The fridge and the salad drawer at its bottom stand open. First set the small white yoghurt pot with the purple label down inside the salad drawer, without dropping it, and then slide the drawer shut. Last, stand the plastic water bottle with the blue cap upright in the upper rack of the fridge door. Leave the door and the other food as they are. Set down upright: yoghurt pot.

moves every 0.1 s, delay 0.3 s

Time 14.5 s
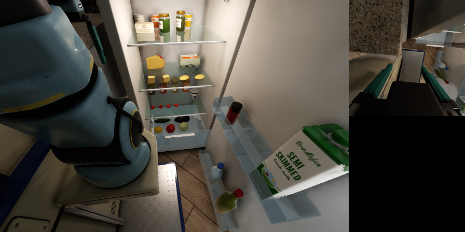C545 R429542351499600501599500513080e461446273

hold
R500499500
Re500505497
Re500511495
Re501516494
Re501518494
Re500518494
Re500517495
Re500515496
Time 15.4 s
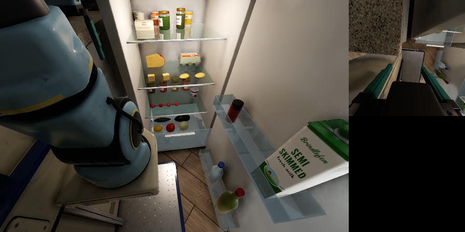C546 R433535353499600501599500513080e466445273

Re500511498
R500500500
hold
hold
R504507491495501499494
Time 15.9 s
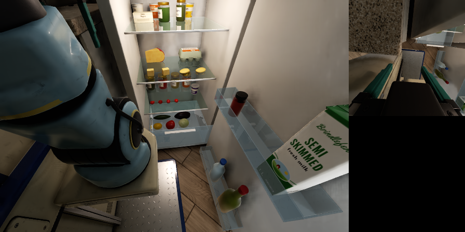C546 R432533349499600501599501513080e465450267

R508514481490503498500
R513520475487505498500
R517523473485506498500
R522526473484508497500
R527528476485510497500
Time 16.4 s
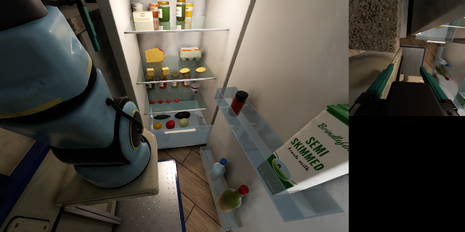C546 R436531344501600491600500510074e467444270

R533530483488513497500
R537531490491515496500
R540532497494516495500
R541530505498516495500
R541529512502517495500
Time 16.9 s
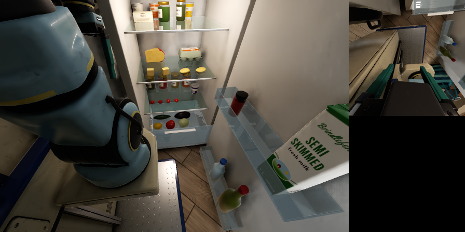C546 R451547332501594465599495491074e467443280

R541528518505516495500
R540528523507515495500
R539528526510515495500
R537527529512515496500
R536526532513514496500
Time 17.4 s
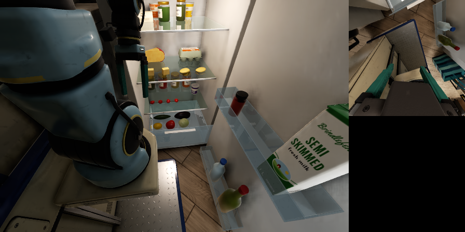C546 R474564338497594465591488460074e472443296

R534525534514512496500
R532525535515511496500
R531526536517510496500
R529525537517509496500
R528525538518508496500
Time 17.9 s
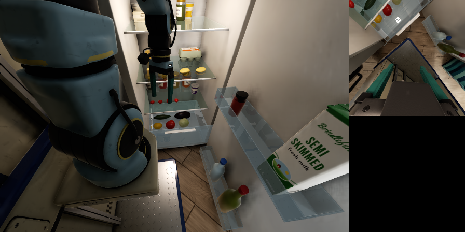C546 R494579354497599487576494436074e480446310

R528526539518507495500
R526526539519505495500
R524526540519504494500
R523525540519502494500
R521525541519500493500
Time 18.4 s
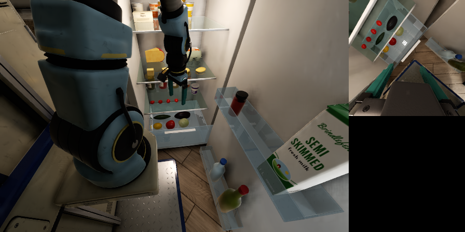C546 R509594374504598517565510425074e492453325

R520525541519499492500
R518525540518497492500
R517525539517495491500
R516524538517494490500
R514522537516492489500
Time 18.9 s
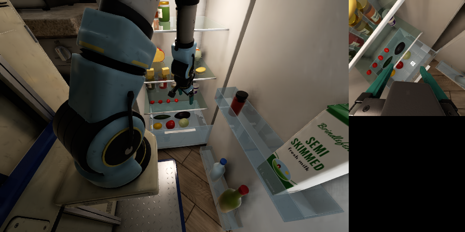C546 R522609394516586548566527430074e512470340

R513521536514491489500
R512520535512490488500
R511518534511489488500
R511516533511488488500
R512514532510488488500
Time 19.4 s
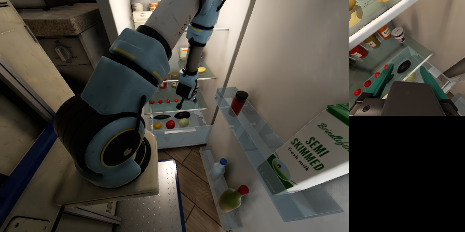C546 R530622414522567571580529447074e524494355

R512512532508487489500
R512510531507486489500
R513507530506485489500
R514504529505485490500
R514502526504486492500
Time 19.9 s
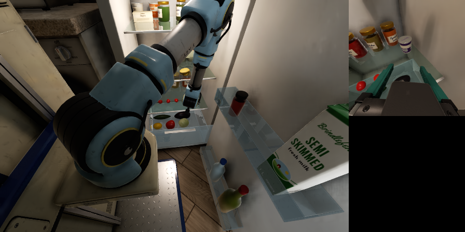C546 R537631431517549586594517472074e529513361

R513501522503487494500
R511499517502490495500
R508498512501492496500
R505498507
hold
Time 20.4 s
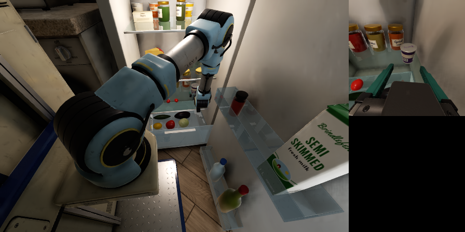C546 R545633445500541591600503498074e533523361

hold
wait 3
R499498500
hold
hold
hold
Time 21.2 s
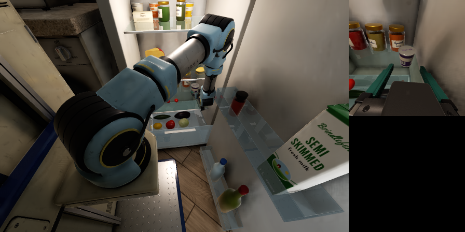C546 R546633448497540591600500503074e534523361

R498503513
R496507526
R495509530
R497507527
R498505525
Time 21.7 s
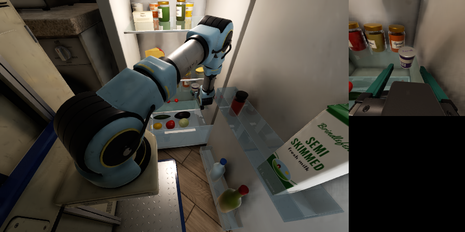C546 R545634454496540592600500504074e532526363

R499503521
R499501516
R499500512
R499499507
hold
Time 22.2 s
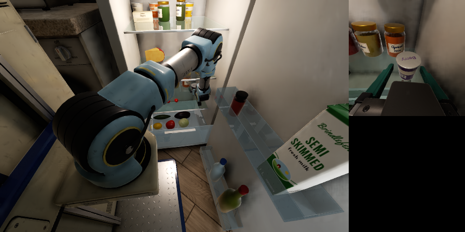C546 R544637466497540592600500504074e528534367

R500499500
R501499500501500500495
hold
hold
R500499499500500500495
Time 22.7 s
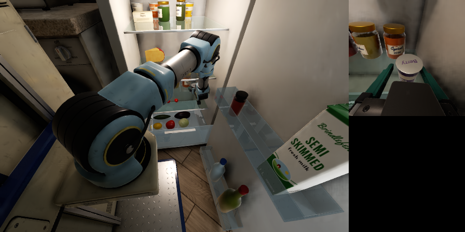C546 R544638468497540592600500504073e528535367

hold
R500499500500500500495
hold
R499499500500500500495
hold
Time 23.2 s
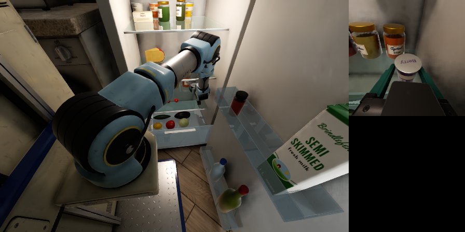C546 R544638468497540592600500504060e528535367

R500499500500500500495
hold
hold
R499494493
R498489486
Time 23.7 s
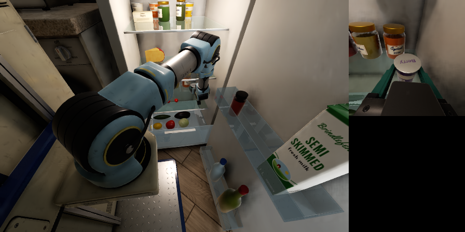C546 R544638468497540592600500504060e528535367

R498487478
R498490469500501500500
R498490459500507500500e499475495
R498491452500515500500
R499494448500519500500
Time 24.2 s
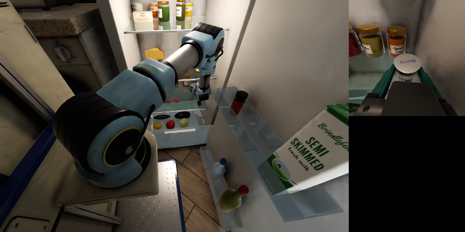C546 R543634458498540592600500503060e530527365

R500496447500519500500
R500498451500519499500
R500500454500520499500
R501501458501520500500
R502502463501519500500
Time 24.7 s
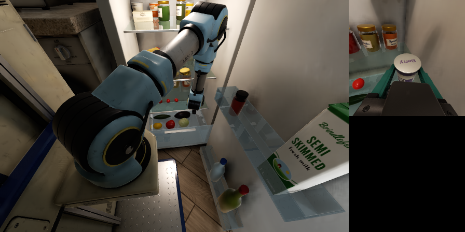C546 R543631431527540588596500471060e527516364

R502503469500519500500
R502503473500520500500
R502502477500520500500
R503502481500519499500
R503501484500519499500
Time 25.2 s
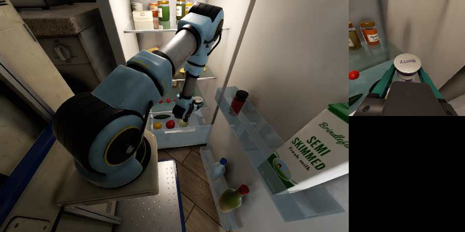C546 R544632411556540572579500438060e525519366

R503501486500520500500
R504500489500520500500
R504499490500519500500
R504498491500519500500e499505502
R505497493500519500500e500506501
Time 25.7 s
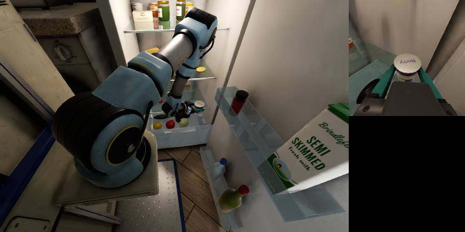C546 R546633403579540546551500414060e522522369

R505497494500517500500e500505501
R504496495500515500500
R503496496500512499500
R502497497500508499500
R501497499500504500500
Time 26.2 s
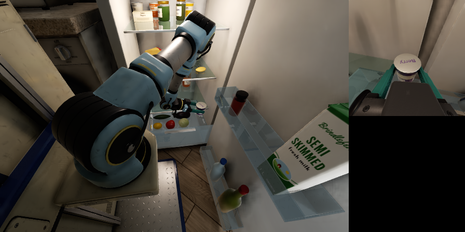C546 R548632399590541518520500402060e521524370

R501498500
hold
hold
R498511499
R497525498
R497537498
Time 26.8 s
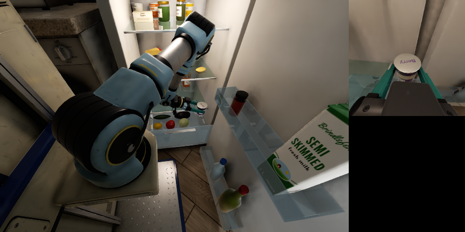C546 R549632398591540511512500401060e521525370

R498543499
R499547500
R499547500e497548501
R499548500
R500547499
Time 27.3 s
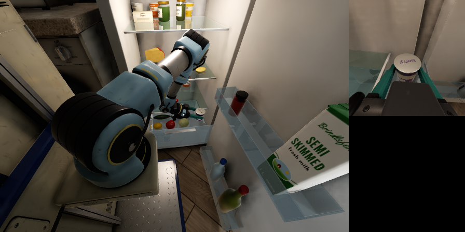C546 R548650397591540510512499401060e518544374

R499544499
R499539500
R499532500
R499526500
R500520500
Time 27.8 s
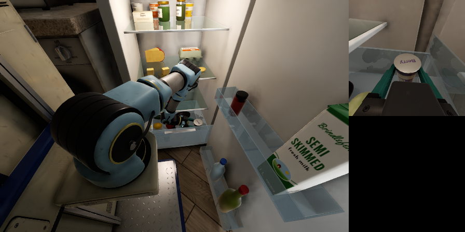C546 R548676397591540510511500401060e514568373

R500515500
R500512500
R499510500
R499508499
R500507499
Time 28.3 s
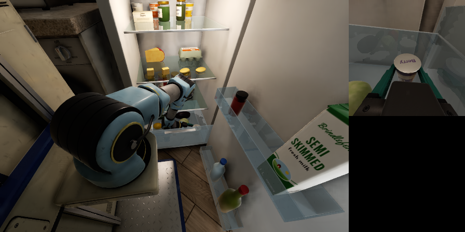C546 R548688398591540511512500401060e511579371

hold
hold
hold
R499501500
R500502500500500500514
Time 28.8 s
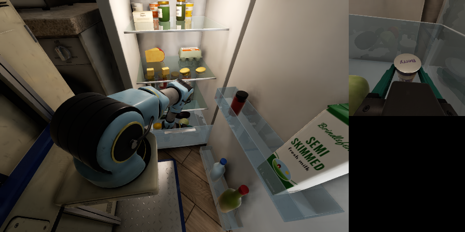C546 R548692397591540511512500401060e510582370

hold
R500500500
hold
hold
hold
R490491499
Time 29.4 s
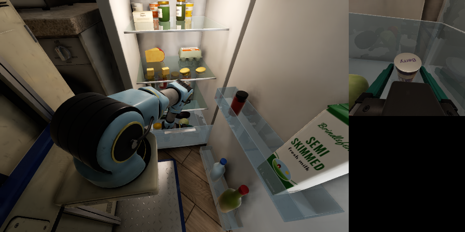C546 R547693398591540511512500401074e509582370

R481481497
R482468498
R488457499500500500495
R493451500e513456507
R497449499500501500495
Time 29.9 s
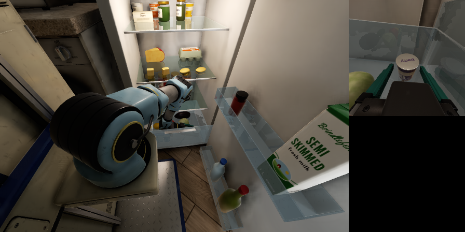C546 R542685397591540511512500401074e509575373

R499447499500501499495
R499447500500500499495
R500449497500499500495
R501454491499497501495e512455494
R503465478498492503495e517460489
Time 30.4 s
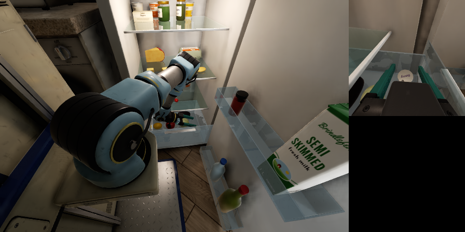C546 R539657396591540512513500401061e515549375

R505478464497487504495e520468486
R504492457496484503495
R502503455496483502495
R501512458497483502495
R499520463497483501495
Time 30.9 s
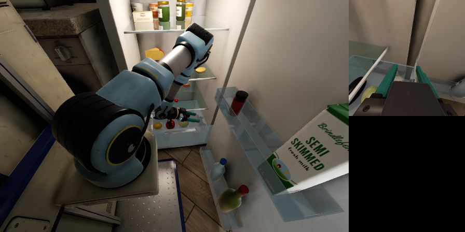C546 R540642382585546526531497405049e523531370

R495527471497483501495
R491531480498483502495e501541500
R488533487499482503495
R485531493499483503495
R480528499499483504495
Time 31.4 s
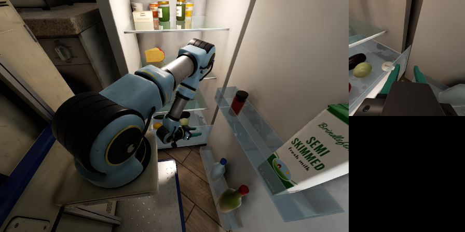C546 R539654364570550550561494421036e526546369

R476525502499483504495
R474520503499483504495
R471515502499483504495
R473509502500485503495
R477505504500488502495
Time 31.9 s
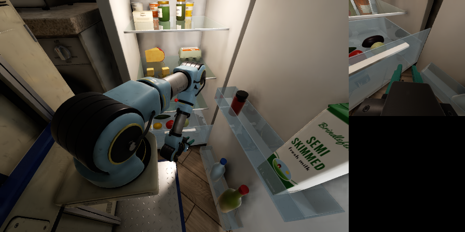C546 R527669364547555569583497445024e519563371

R485502512500493502495
R494500516500498501495
R498499512500500500496
R500499504500500500497
R500499500499500500497
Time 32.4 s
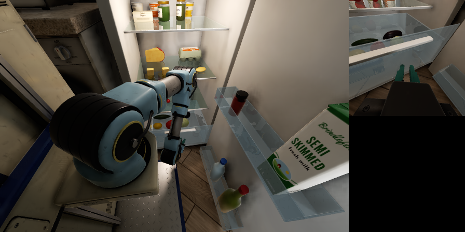C546 R517672368532557576592500461011e512565374

hold
R500499500500500500497
hold
hold
R500500499
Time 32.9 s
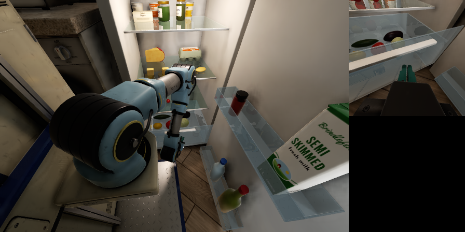C546 R517672370532558575592500461000e512564375

R501500499
hold
R500500500
hold
hold
R500499504
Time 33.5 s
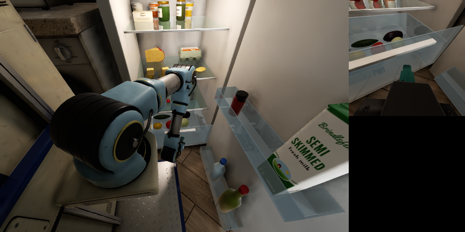C546 R517672369532558575592500461000e512565374

R499499508
R498499511
R499499513
R499499516
R498499522
R497499526
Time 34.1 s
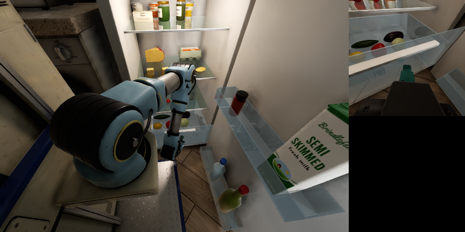C546 R517672373532558575592500461000e511562375

R497499530
R496499534
R496499537
R496499537
R496498535
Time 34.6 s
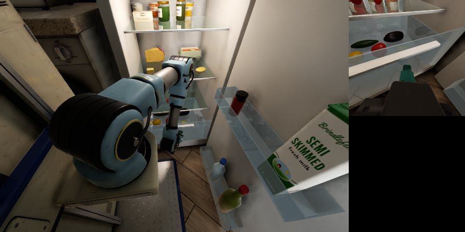C546 R515672386532558575592500461000e508555378

R497498530
R497498525
R497499520
R498499516
R499499512
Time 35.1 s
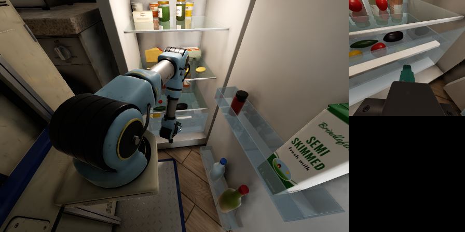C546 R513672404532558575592500460000e503549380

R499499508
R499499505
R499499505
hold
hold
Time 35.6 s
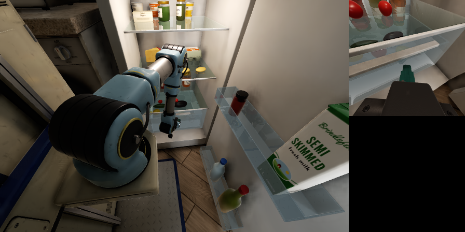C546 R512672411532558575592500461000e502548381

R501497490
R505493477500501500500
R519485474496505502500
R532477479492510504540
R537473480491514505540
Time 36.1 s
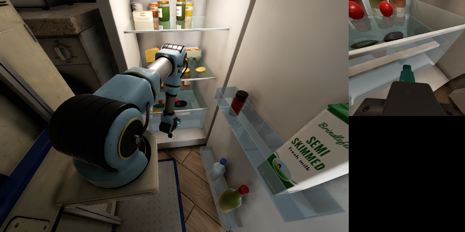C546 R513671408532558575592500460000e503547380

R536472480492516505540
R533473479493516504540
R530475477494517504532
R526478476495518504500
R524479476496518503500
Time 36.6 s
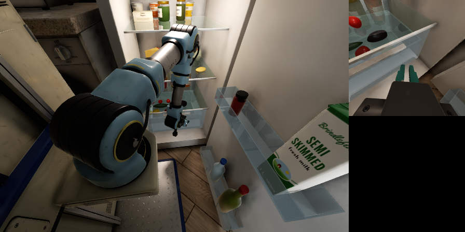C546 R530658396542569558581501441020e513524374

R521480475497518502500
R519482473498518502500
R516484472499519502500
R514486472499519501500
R512487471500519499500
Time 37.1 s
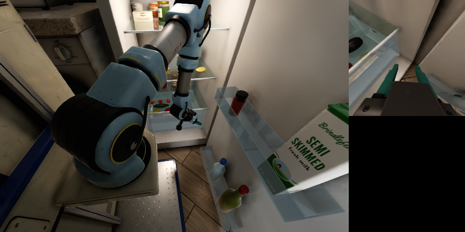C546 R543647382553576537557500418048e517508367

R511488469500519499500
R509490468500518499500
R507492467500518498500
R506494465500518497500
R505494464500518497500
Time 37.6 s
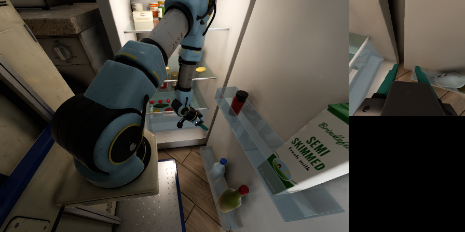C546 R550640366562577516524501403048e517501364

R504496463499519496500
R502498462499518496500
R501500460499518495500
R501501459499518495500e509513501
R500502461498516495500e511515500
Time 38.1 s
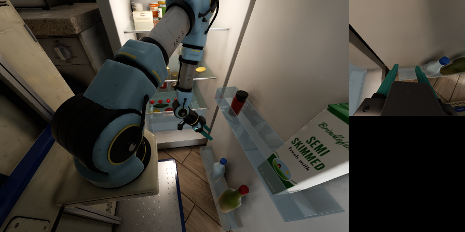C546 R553637347568573493490500401048e518503364

R499503464498513496500e509516501
R498503471499510497500e507514501
R498502478499508497500
R499501488499505498500
hold
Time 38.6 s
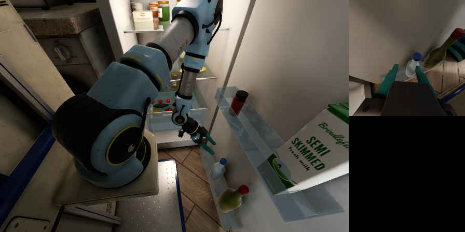C546 R553639326568567472461500408048e523510364

hold
hold
R507506496
R514512492
R518515489
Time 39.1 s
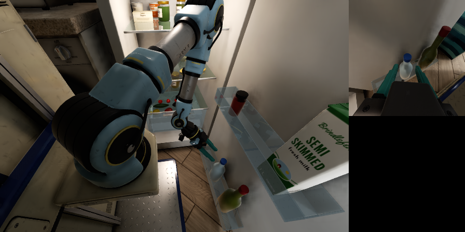C546 R552639321568565467456500410048e524512365

R519515490
R517514491
R515512492
R512510493
R510508495
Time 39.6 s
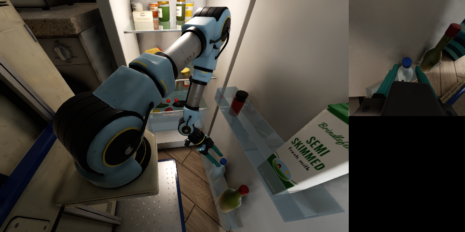C546 R562647316568565467456500410048e531520362

R506504497
hold
hold
R500500500500500500460
R500500500500500500460
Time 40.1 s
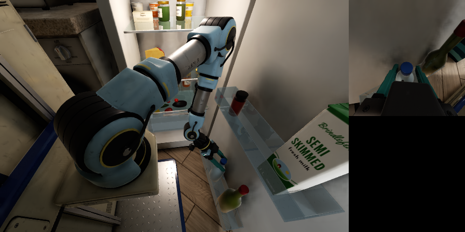C546 R566651314568565467456500410048e535524360

R500499500500500500460
R500499500500500500466
hold
hold
hold
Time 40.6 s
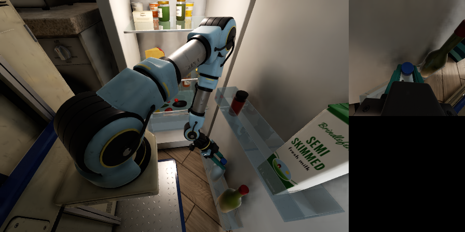C546 R566651314568565467456500410028e535524360

hold
R500488500
R500477500
R500468500
R497463500
R489465501500504499500
R481471501500509499500e483470498
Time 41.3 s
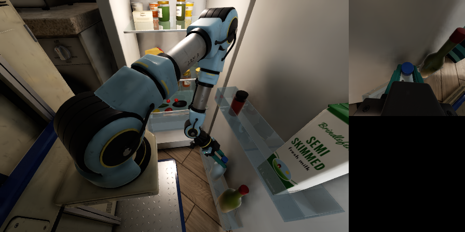C546 R566643314568566467456500410028e533515359

R474476501500514500500
R472476501500517500500
R472470501500519499500
R475462502501519499500
R480455501501517499500
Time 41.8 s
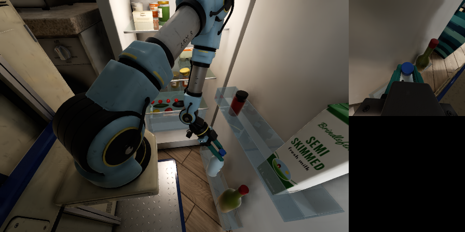C546 R555628315560566454440499420028e523497358

R483450501500516499500
R486447501500514499500
R488446501500511499500
R490446500500509498500
R491446500500507498500
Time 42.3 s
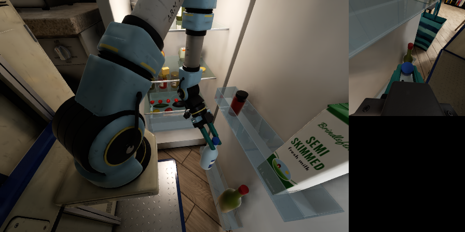C546 R544604315543566438418499442028e512473343

R492445501500506499500
R493445501500504499500
R494445501500502499500
R495445500
R496445500
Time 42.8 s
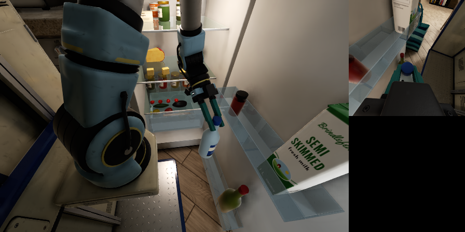C546 R539574316535566433412499453028e497453321

R497445500499499498500
R499445501499496498500
R501445500500494499500
R506447499500492500500
R512448497500489499500
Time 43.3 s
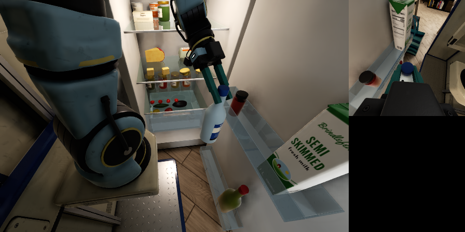C546 R536545316537565434413499451028e480444299

R522454495500485499500
R532462494500483500500
R538476493500484500500
R539488492500485499500
R535496493500488499500
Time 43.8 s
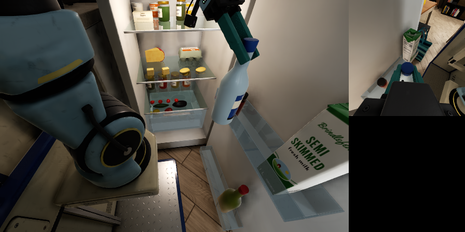C546 R546520314551566445427500432028e466442281

R529500495499491500500
R523502497499493501500
R518503497500495500500
R510502498
R503500500500499500500
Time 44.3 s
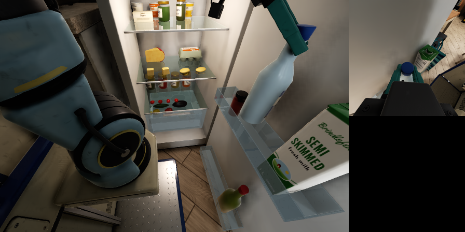C546 R564517310562565456442500419028e466443279

hold
hold
R499508500
R500518500
R500522500
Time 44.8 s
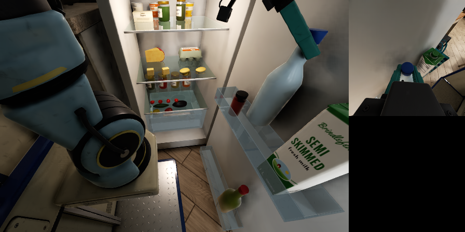C546 R566518310563565458444500417028e466443280

R499521500
R499519500
R499517500
R499513500
R499511500
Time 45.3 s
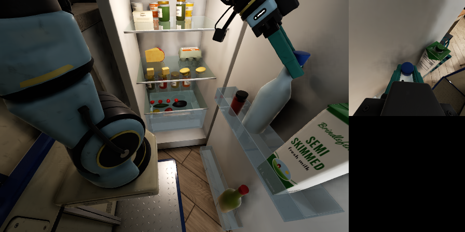C546 R567530310563565458444500417028e470442284

R499508500
R499506500
R500503500
hold
hold
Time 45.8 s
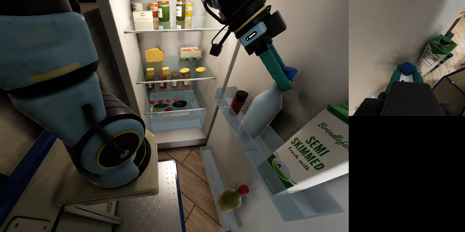C546 R566536310563565457444500417028e473442287

R500503499500500500520
hold
R500501500
hold
hold
hold
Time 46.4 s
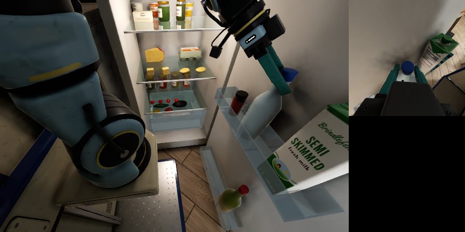C546 R566537310563565457444500417048e473442287

R496495502
R489488507
R480482512
R473480515
R470483516500500500532
R469491514
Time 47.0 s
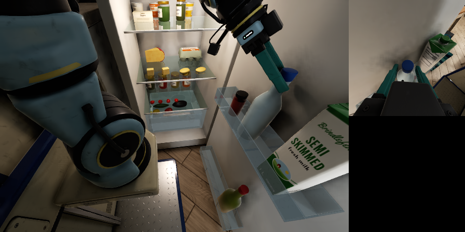C546 R563533312563565458444500417048e470442284

R473497510
R478499508
R486499505
R494500502
R499500500
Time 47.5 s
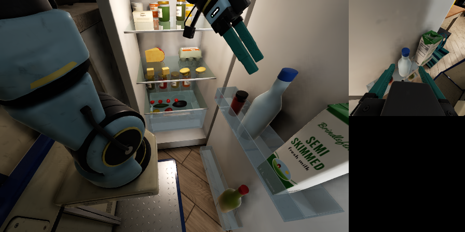C546 R547527319563565458444500417075e465443280

hold
hold
hold
hold
hold
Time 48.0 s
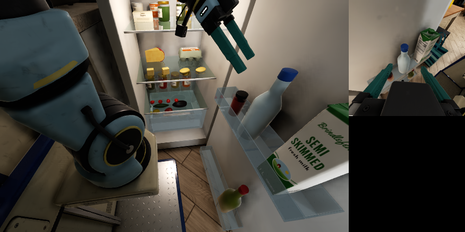C546 R545527320563565458444500417080e465443279

hold
hold
hold
hold
hold
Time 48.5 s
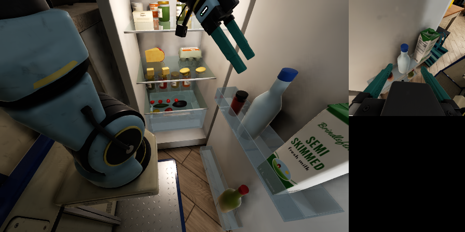C546 R545527320563565458444500417080e465443279

done
